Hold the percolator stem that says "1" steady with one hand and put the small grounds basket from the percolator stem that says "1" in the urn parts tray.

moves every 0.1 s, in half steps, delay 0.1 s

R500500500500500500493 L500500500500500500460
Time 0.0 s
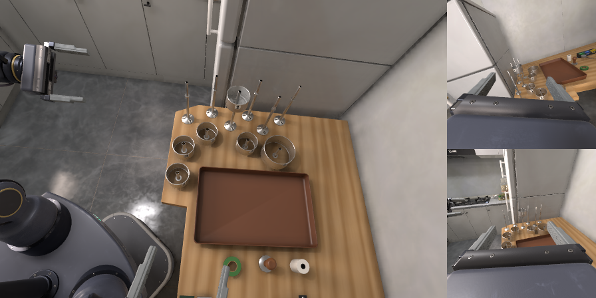C563 R495601260524518595597495476110e423612156 L425619363600507500497541409110e347575300

R503504510498500502500 L510504501498500504460
R509510527492498501500 L524508501495500507460
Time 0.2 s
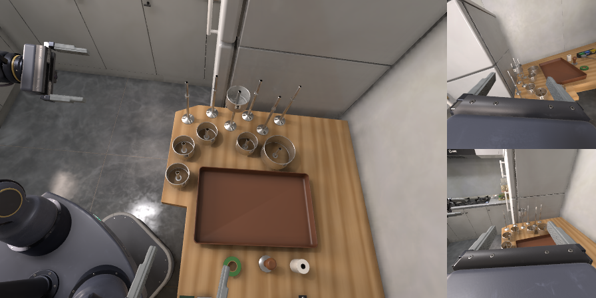C563 R496601260524518595597495476110e423612156 L425619363600507500497541409110e347575300

R516518552486496502500 L546518502492498515500
R523526573481494506500 L566530502489494523460
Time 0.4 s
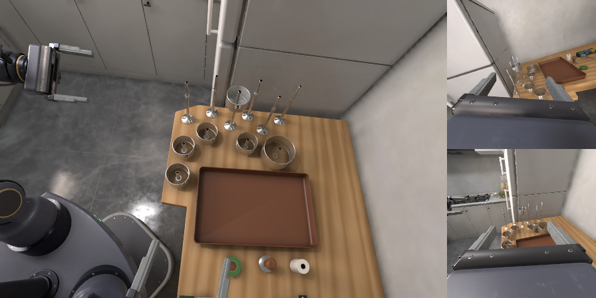C563 R497603265523523595597495478103e427606159 L430621364599512500496537407093e347575301

R531534589477494507500 L578542504487490527460
R534536595477496505500 L580548504485484526461
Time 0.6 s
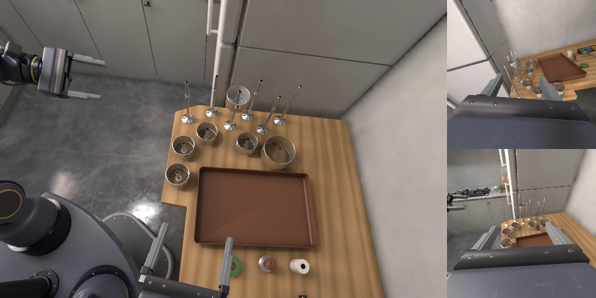C563 R500607275520532593598496481103e434597165 L438625364598522503495532405064e347575304

R534536595479496503500 L580552504485480526500
R534536595481496504500 L578554504487478527500
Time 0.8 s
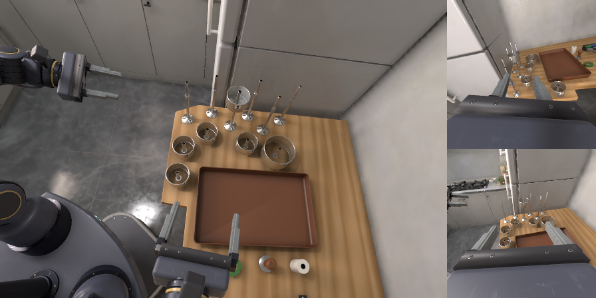C563 R503610283518538591598495482103e438593169 L445629364596529506498528404043e347575305

R536536595483498504500 L578558504487476525500
R539536594485498504500 L578562504487474523500
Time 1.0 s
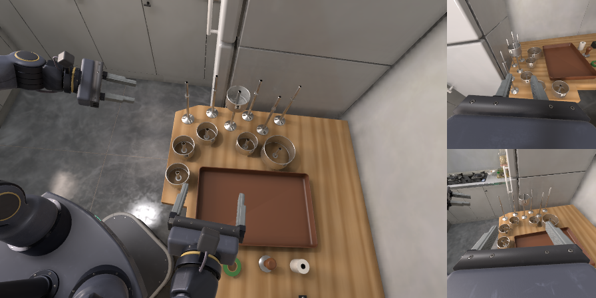C563 R508615295516545588599496484103e450583182 L455637365591540513504522403040e349576313

R539536594488498502500 L578564504488474519500
R539536594490498501500 L578564506488474515500
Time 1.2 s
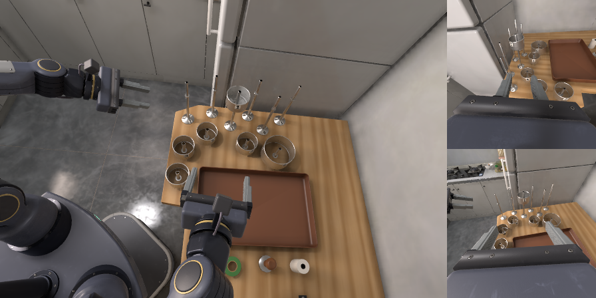C563 R512619306515550585599496485103e458578193 L464644366586547519512518402040e354578321

R533532587492498501500 L574560507489476509500
R531528576494498501500 L568554505492480503500
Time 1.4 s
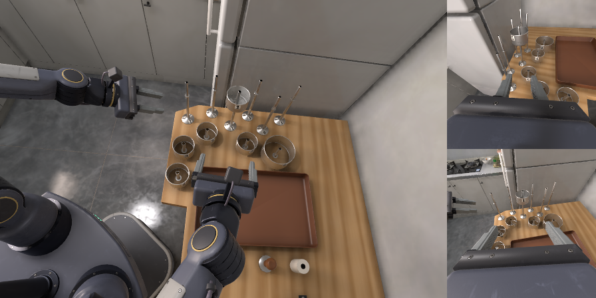C563 R515622313514553584599496486103e462577198 L470649367583551523518515403040e357579325

R529526572494496499500 L562548506494482497500
R530530578496494499500 L567548509495482489500
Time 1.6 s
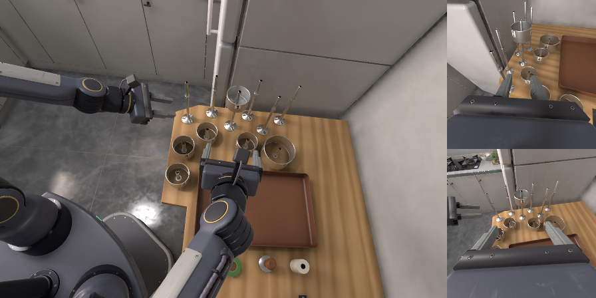C563 R519626323512555582599496488103e470576211 L479656367581552528526512404040e364587340

R533534589498492502500 L575548512497484479500
R534538595500490502500 L577544514498488469500
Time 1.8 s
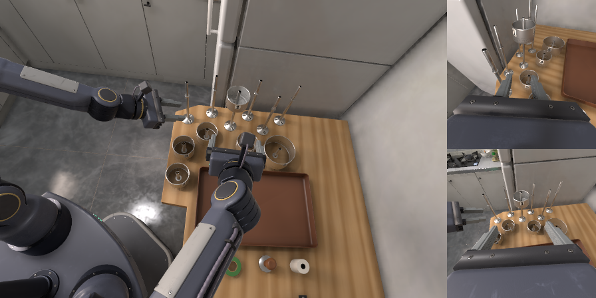C563 R521629330510556582599497490103e473576215 L485660368581549532531510405040e367591347

R530538595502488502500 L571532513501490464500
R527538592504484502500 L569526515505494464500
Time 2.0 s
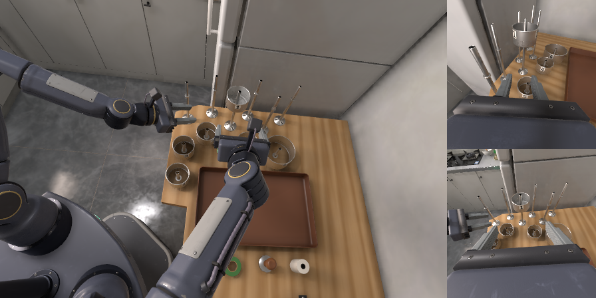C563 R526634343505557582600498495103e482579230 L495665370586537536537504407040e374613365

R523538590506482503500 L571524515506496467500
R516536579506484503500 L564524516505500474500
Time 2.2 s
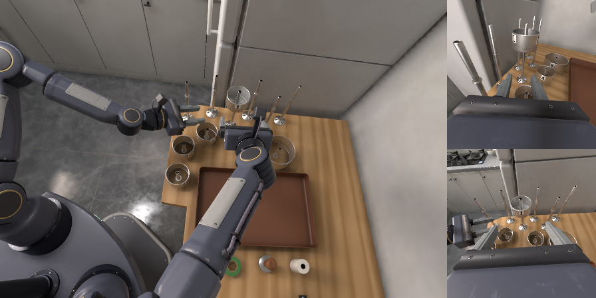C563 R528638353499555583600499502103e489584240 L502668373589525538539502408040e379628371

R510532566504488502500 L557520513504500484500e547576514
R502522545504494501500 L543512511503500492500e538540503
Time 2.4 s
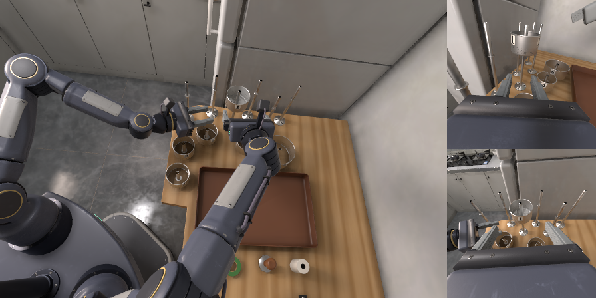C563 R529642360494555584600500507103e493589246 L508670375590519538539500408040e383637373

R498514528 L528506506e524526501
R498506512 L512502503500502498500e508512501
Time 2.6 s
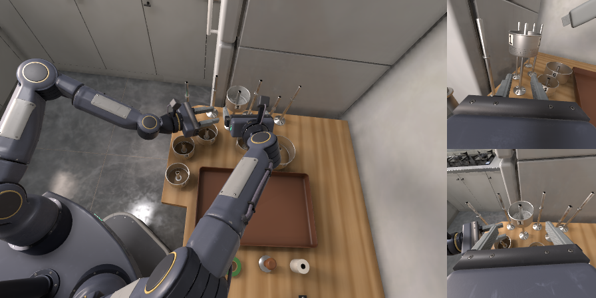C563 R530644363493554584600500508103e494590248 L511671375591518538539500408040e385638373

R498500504
hold
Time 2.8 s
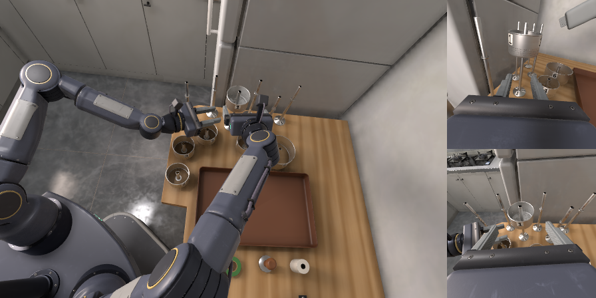C563 R529644364494554584600500507103e495591250 L512671376591517538538500408040e386640373

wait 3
R498496498 L498496498
R498496498500498500500
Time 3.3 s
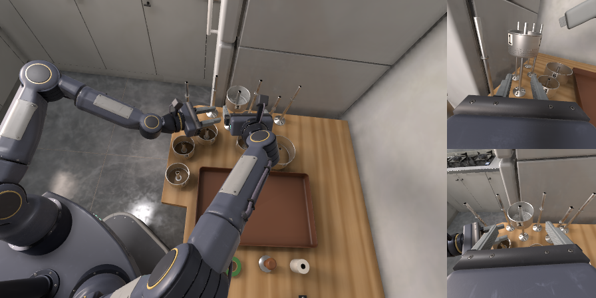C563 R530644364494553584600500507103e495591250 L512671376591518538538500408040e386640373

hold
L498498498
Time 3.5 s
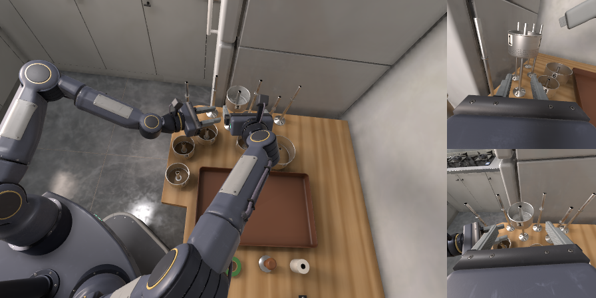C563 R529644364493553584600500508103e495591250 L512671376591517538538500408040e386640373

hold
L500498500
R497504506 L514502504500498498500
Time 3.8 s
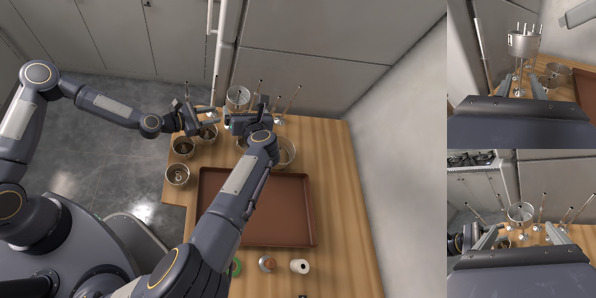C563 R529644364493554584600500508103e495591250 L512671376591518538538500408040e386639373

R496508514 L531506510
R495516524500502500500 L552510521
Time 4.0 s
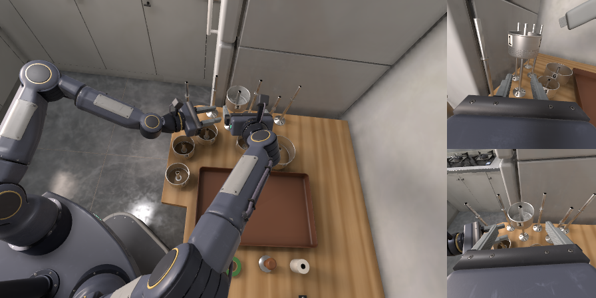C563 R529644365493554584600500508103e495591250 L513671376591517538539500408040e387640373

R494520531 L563512526
R493526539 L559510524
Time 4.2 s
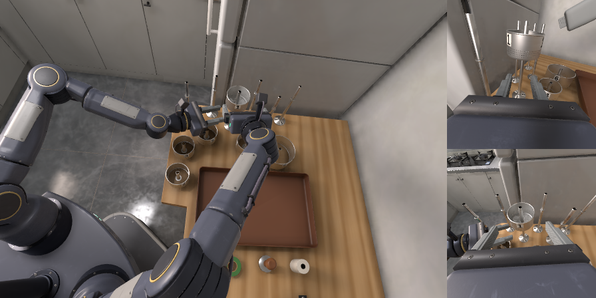C563 R529646367493554584600500508103e495593252 L519672378591517538539500408040e392642373

R494528544 L552508519
R494528544 L536504515
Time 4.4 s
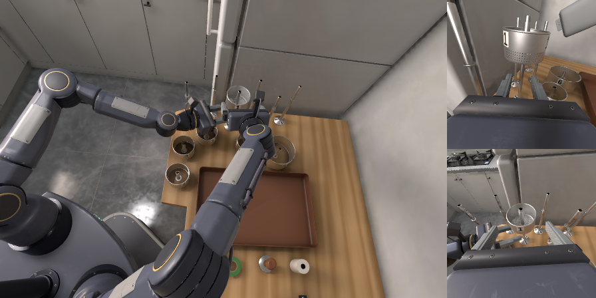C563 R529649371494554584600500507103e496595256 L525674381591517538539500408040e397645371

R495526542 L523502509502500500460
R495522538 L510500503
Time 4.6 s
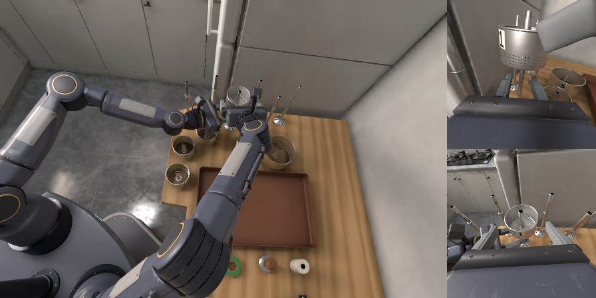C563 R528653377494554584600500507103e497599262 L530675383591517538539500408040e402646370

R496520532
R497516526
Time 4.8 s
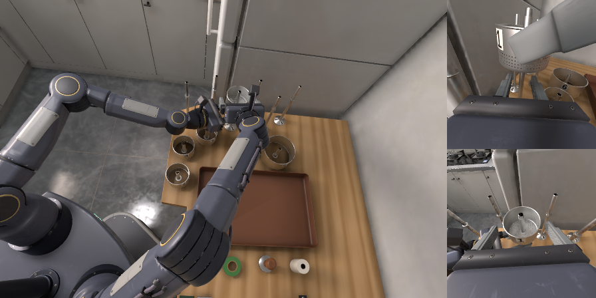C563 R528655381494554584600500507103e497600264 L531675383591517538539500408040e402646369

R497512522
R498508516
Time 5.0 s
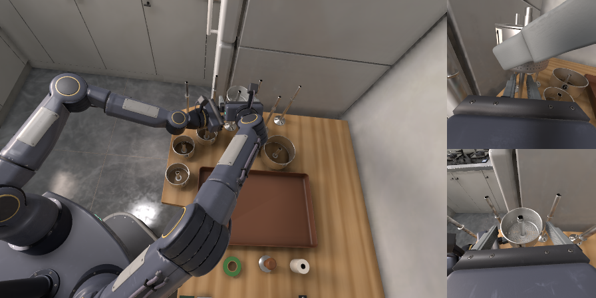C563 R528657384494554584600500507103e497603267 L531675383591517538539500408014e402646369

R497506510
hold
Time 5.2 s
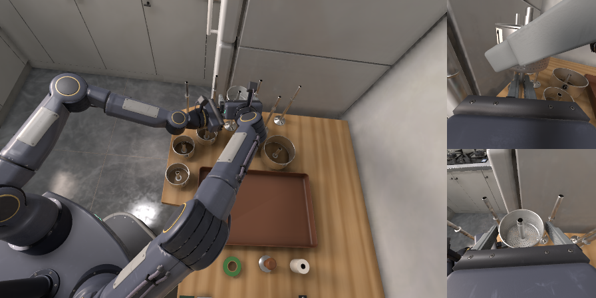C563 R527658386494554584600500507103e497604269 L531675383591517538539500408009e402646369

hold
R498498498500500500460
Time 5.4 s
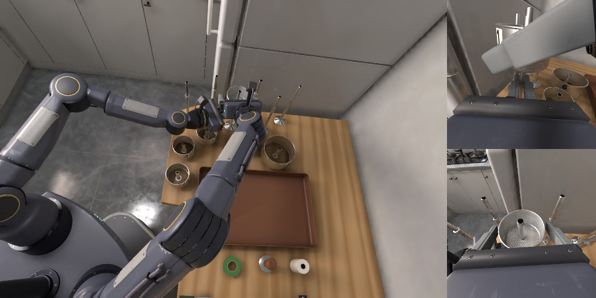C563 R527658386494554584600500507103e497605269 L531675383591517538539500408009e402646369

R498498498500500500460
R498498498500500500460
hold
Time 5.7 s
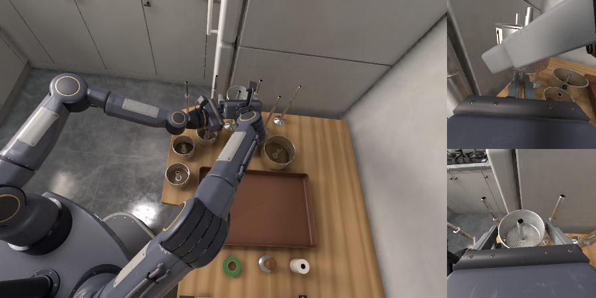C563 R527658386494554584600500507101e497605269 L531675383591517538539500408009e402646369

R498498498500500498460
R498498500500500498460
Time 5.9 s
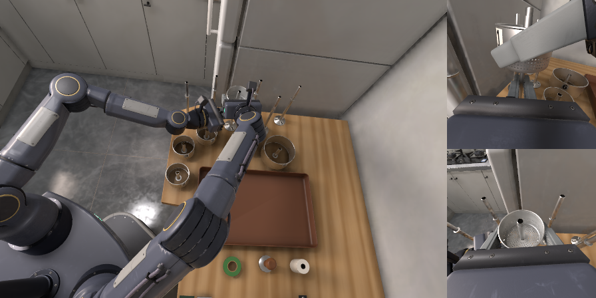C563 R527658386494554584600500507077e497604269 L531675384591517539539500408009e402646369

R498498500500500500490
R498498498500500500490
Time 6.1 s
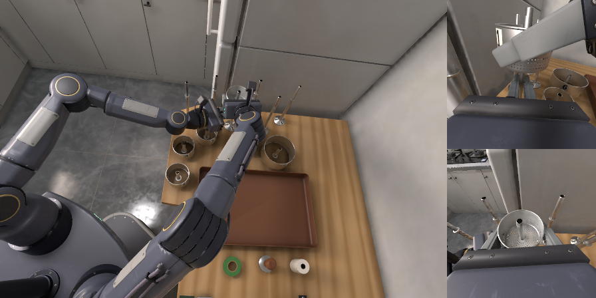C563 R527658386494554584600500507077e497604269 L531675384591517539539500408009e402647370

R498498498500500500490
hold
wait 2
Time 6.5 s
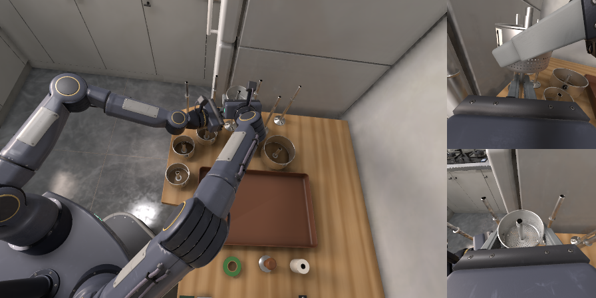C563 R527658386494554584600500507077e497604269 L531675384591516539539500408009e402646370

L500498498500500500500
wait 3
R498486498
R498470498
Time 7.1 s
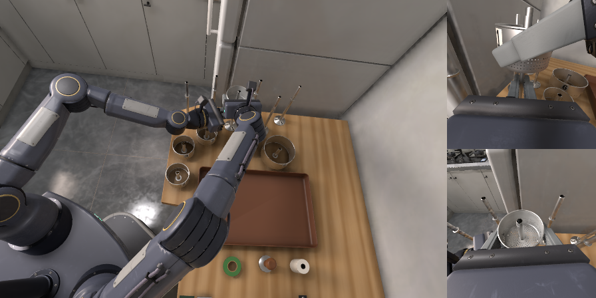C563 R527658386494554584600500507077e496604269 L531675384591516539539500408009e402647369

R498450500
R498440500 L498498500
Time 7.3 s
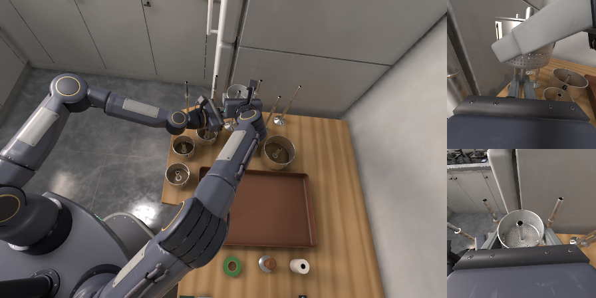C563 R528655386494554584600500507077e495603269 L532675383591516538539500408009e402647369

R498432498
R498434498
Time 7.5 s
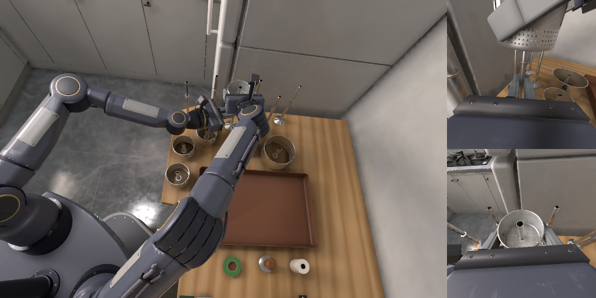C563 R527648386494554584600500507077e493601269 L531675384591517538539500408009e402646369

R498444498
R498458498
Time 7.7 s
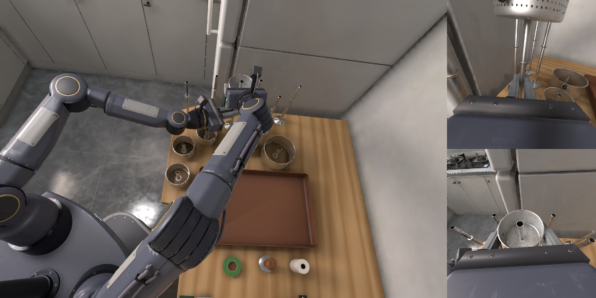C563 R527643386494554584600500507077e492600269 L531675384591517538539500408009e402646369

R498476498
hold
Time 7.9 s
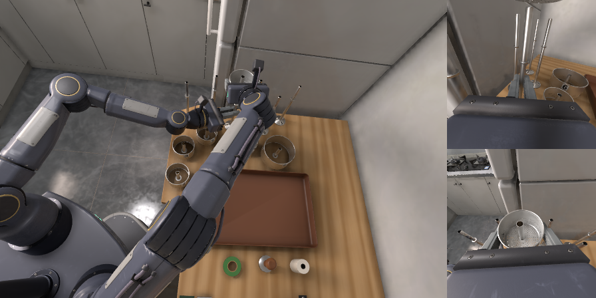C563 R527638386494554584600500507077e491599269 L531675384591517538539500408009e402646369

hold
hold
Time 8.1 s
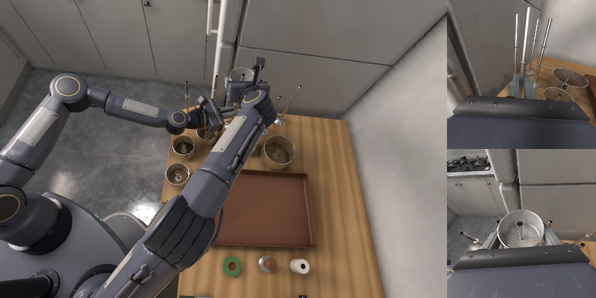C563 R527637386494554584600500507077e491599269 L531675384591517538539500408009e402646369

hold
R505498480502504500500
R509498459500512500500
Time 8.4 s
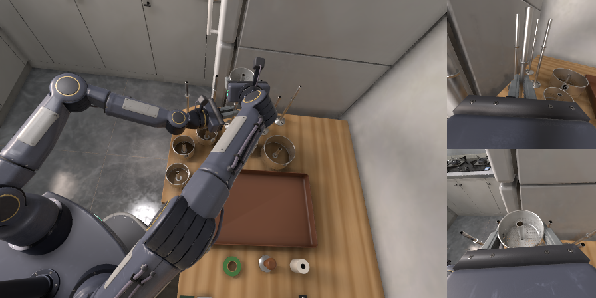C563 R528638385495553584600500506077e491598268 L531675384591517538539500408009e402646369

R516502434500518500500
R519508414500524500500
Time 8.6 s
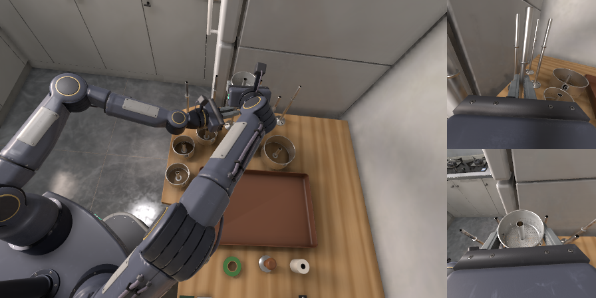C563 R529638379500553585600500500077e490593262 L531675384591517538539500408009e402646369

R525518400500526500500
R523526398500526500500
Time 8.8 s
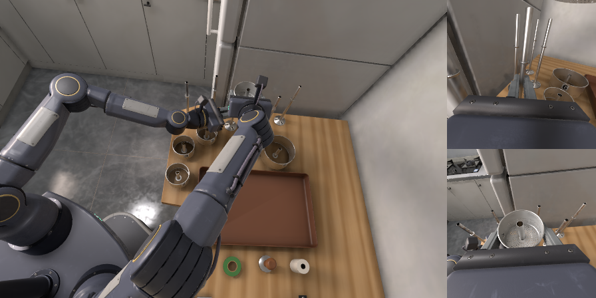C563 R532639369509553584599500490077e489588253 L531675384591517538539500408009e402646369

R523538398498526500500
R523544402498524500500
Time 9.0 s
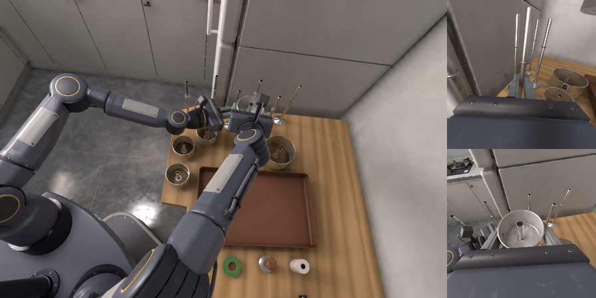C563 R535643358517553583598500481077e488585246 L531675384591517538539500408009e402646369

R522550404500524502500
R522554406500526502500
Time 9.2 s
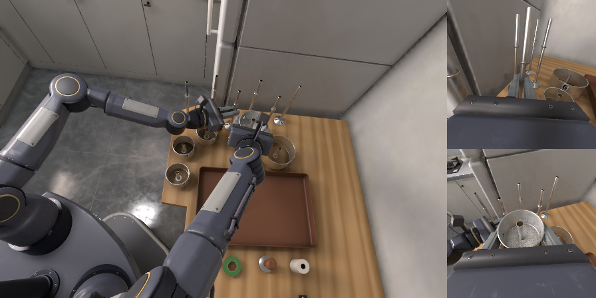C563 R538649348524553581596500472077e488584239 L531675384591517538539500408009e402646369

R520558408498526500500
R520564410498526500500
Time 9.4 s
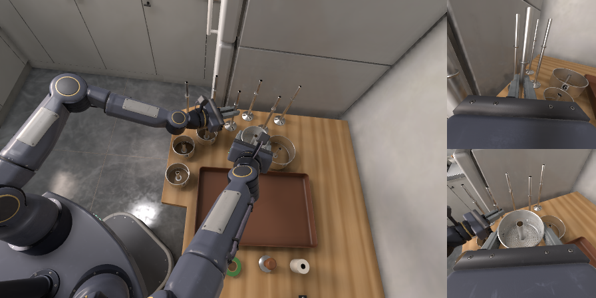C563 R540655338531554578593500463077e490584232 L531675384591517538539500408009e402646369

R519570416500528500500
R519574418500530500500
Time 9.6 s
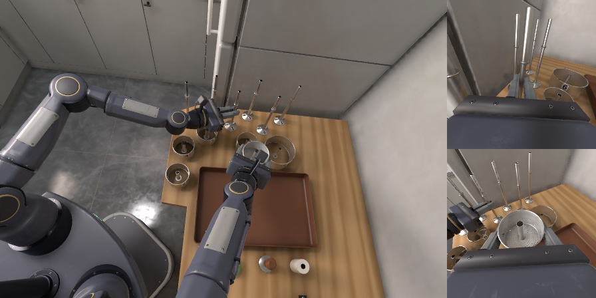C563 R542660332537554576590500456077e492585229 L531675384591517538539500408009e402646369

R518574424500530500500
R515576431500530500500e543538481
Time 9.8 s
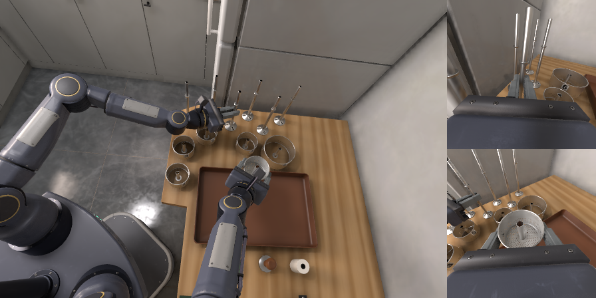C563 R544668323545554571584500446077e498589222 L532675383591517538539500408009e402646369

R512578441500528500500
R510572455500524500500
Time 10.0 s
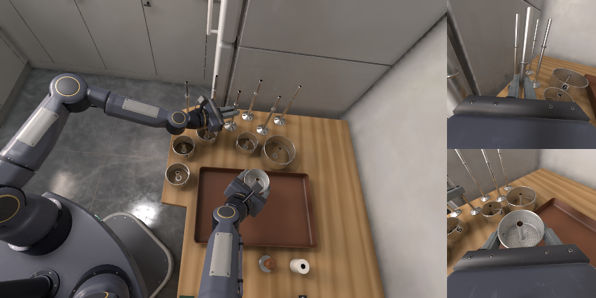C563 R546677316553554566578500437077e503593219 L532675383591517538539500408009e402646369

R507568465500518500500
R503562474500512500500
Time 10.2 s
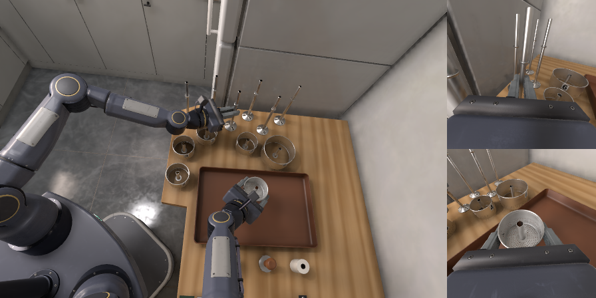C563 R547684312558554561573500431077e507598219 L532675384591517538539500408009e402646369

R502550486500508500500
R501542492
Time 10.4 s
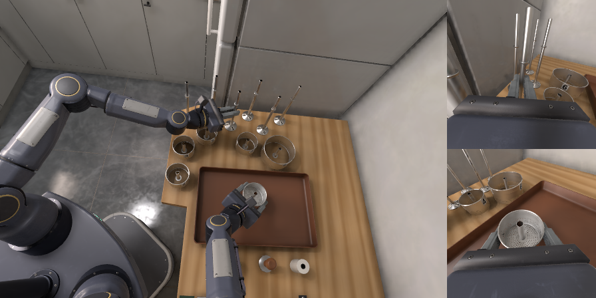C563 R547692309560554559570500428077e513605220 L532675383591517538539500408009e402646369

R499528496
R499518496
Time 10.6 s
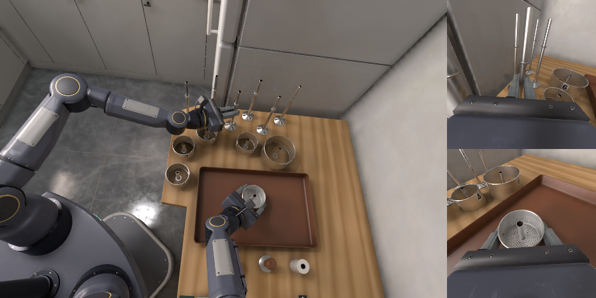C563 R548695309561554559569500428077e514606220 L532675384591517538539500408009e402646369

R498508498
R498504498
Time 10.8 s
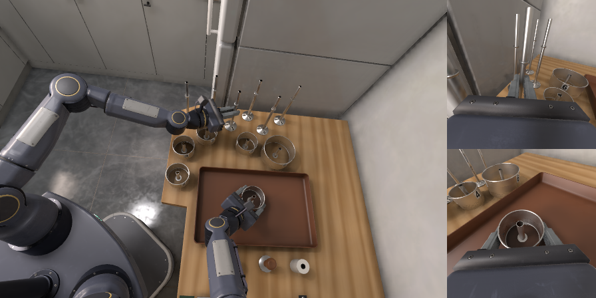C563 R548696309561554559569500428077e516608220 L531675383591517539539500408009e402646369

hold
hold
R498504498500500500527
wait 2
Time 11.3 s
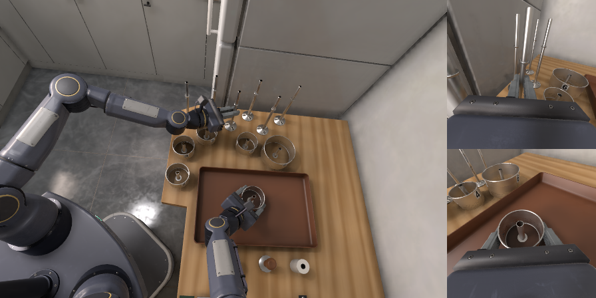C563 R548696309561554559569500428077e516608220 L531675384591517538539500408009e402647369

hold
hold
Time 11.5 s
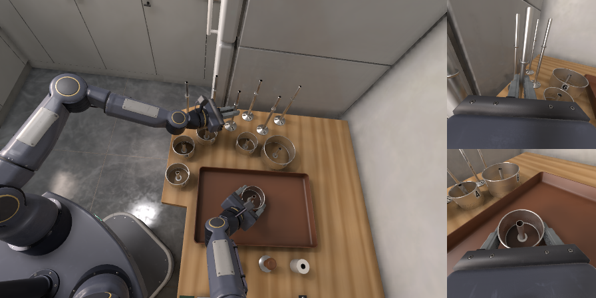C563 R547696309560554559569500428087e516609220 L531675384591517539539500408009e402647369

R498498500
R494494497
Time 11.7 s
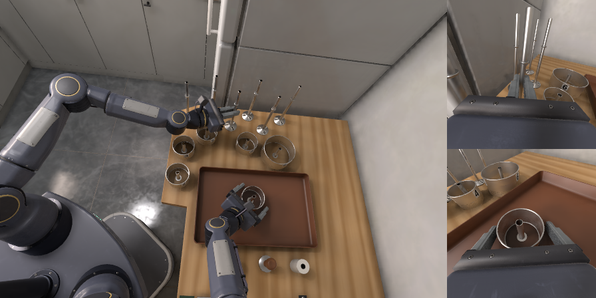C563 R548697309560554559569500428104e516609220 L532675384591517538539500408009e402646369

R491488493
R487480488
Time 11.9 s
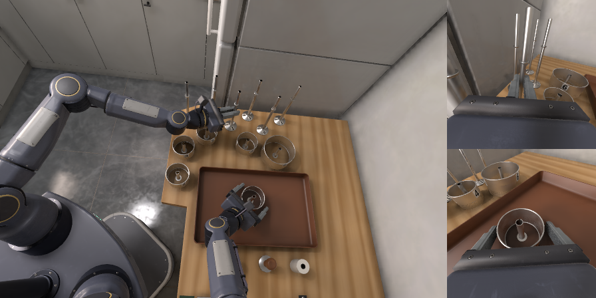C563 R547696309560554559569500428104e516608219 L532675384591517538539500408009e402646369

R482472484
R476462481
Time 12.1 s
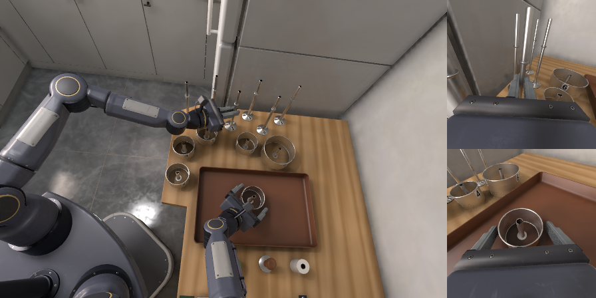C563 R546695308561554559569500428104e515607219 L532675384591517538539500408009e402646369

R474450479
R473440474 L498498500500500500531
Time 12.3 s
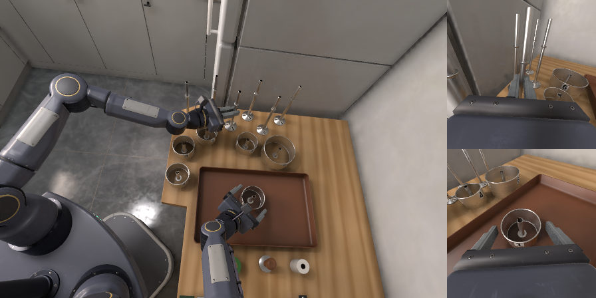C563 R544691306561554559569500428104e512603217 L532675384591517538539500408009e402646369

R471436474
R473434476
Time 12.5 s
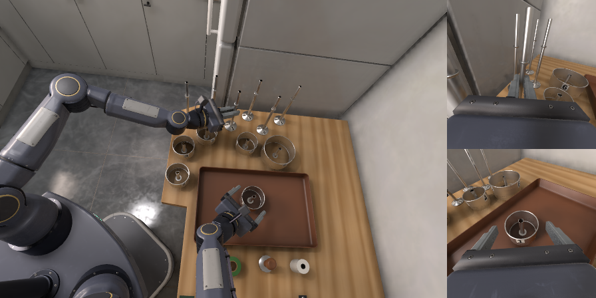C563 R542685303561554559569500428104e506597214 L532675384591517538539500408009e402646369

R478438481
R482446484
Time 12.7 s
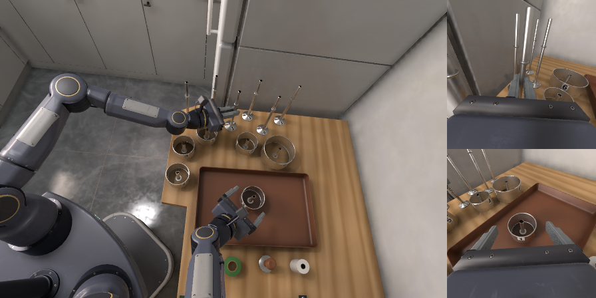C563 R539678300561554559569500428104e498590212 L532675384591517538539500408013e402646369

R485456488
R489464491
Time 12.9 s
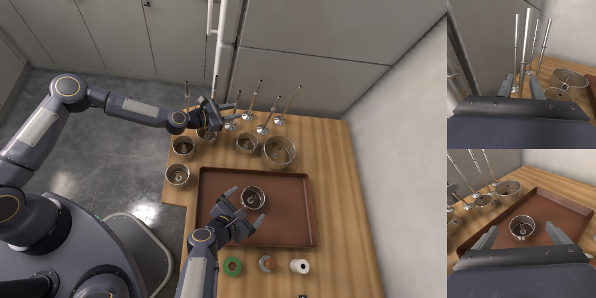C563 R537672298561554559569500428104e488584209 L532675384591517538539500408040e402646369

R493474493
R495484495 L492498497
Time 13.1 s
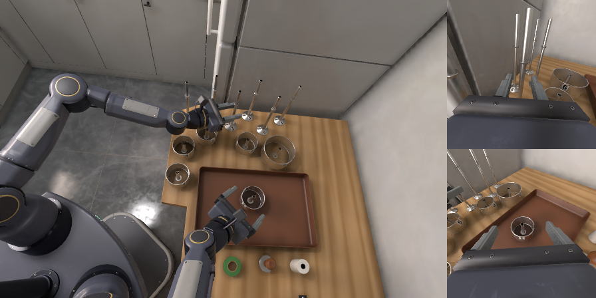C563 R536669298561554559570500428104e486583209 L532675384591517538539500408040e402646369

L481494492
L466492486
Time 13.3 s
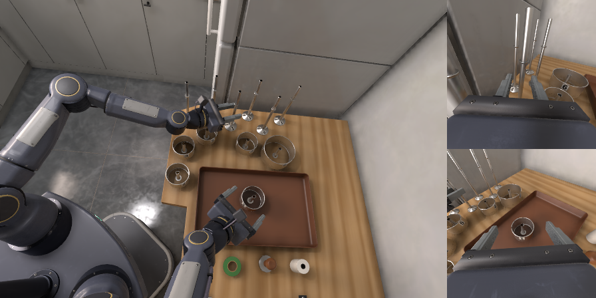C563 R535667297560554559570500428104e483581209 L531675383591517538539500408040e401646370

L452488480
L439488474
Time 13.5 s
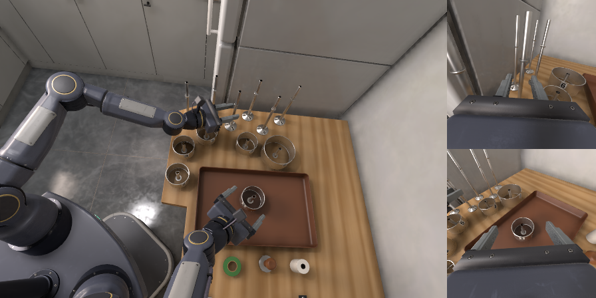C563 R535667297560554559570500428104e483581209 L527674381591517538539500408040e397645371

L423484468
L419484468
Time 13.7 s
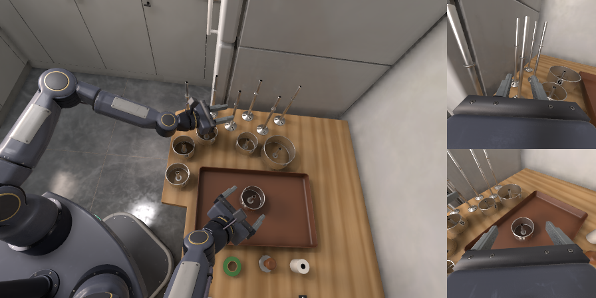C563 R535667297560554559570500428104e483581209 L520673378591517538539500408040e391643373

L427484471
L442488477
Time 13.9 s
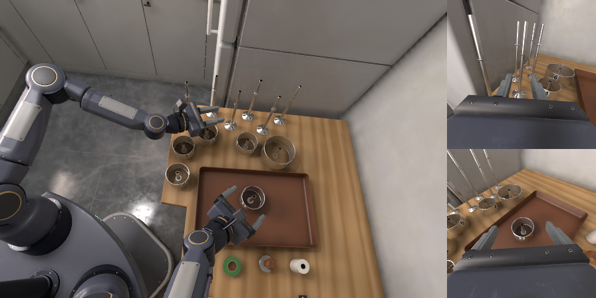C563 R535667297560554559570500428104e483581209 L513671376591517539539500408040e387641373

L460492483
L475494489
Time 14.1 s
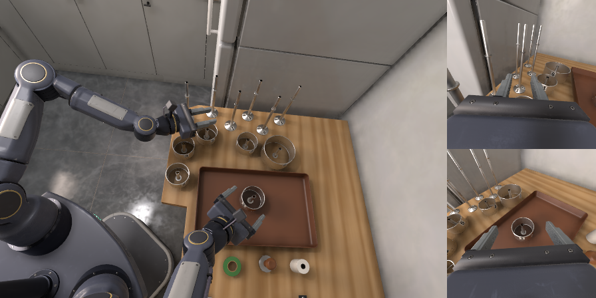C563 R535667297560554559570500428104e483581209 L506670373591517538539500408040e381639374

hold
hold
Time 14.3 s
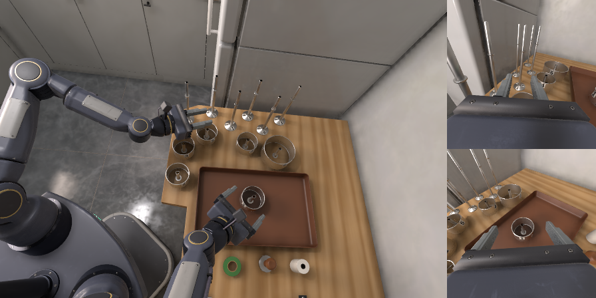C563 R535667297560554559570500428104e483581209 L504670372591517539539500408040e380639374

hold
hold
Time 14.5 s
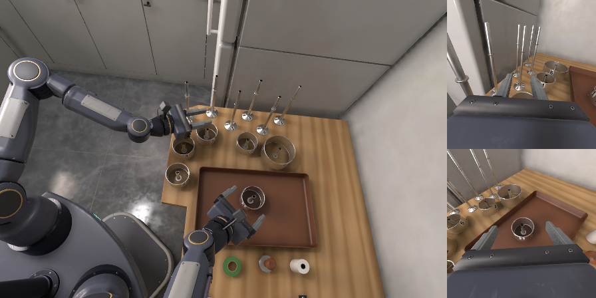C563 R535667297560554559570500428104e483581209 L504670372591517539539500408040e380639374

hold
hold
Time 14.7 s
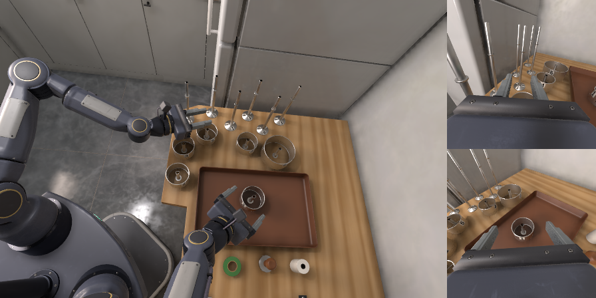C563 R535667297560554559570500428104e483581209 L504670372591517538539500408040e380639374

hold
hold
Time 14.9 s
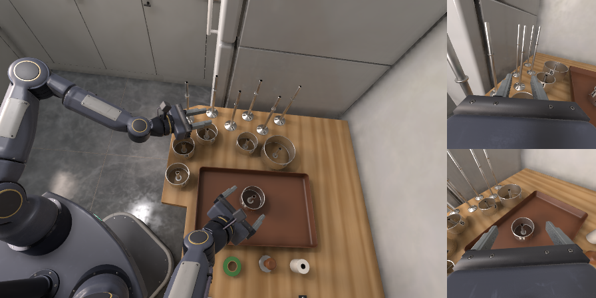C563 R535667297560554559570500428104e483581209 L504670372591517538539500408040e380639374

hold
hold
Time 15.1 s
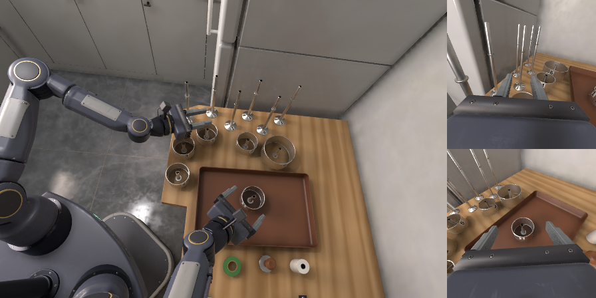C563 R535667297560554559570500428104e483581209 L504670372591517538539500408040e380639374

done
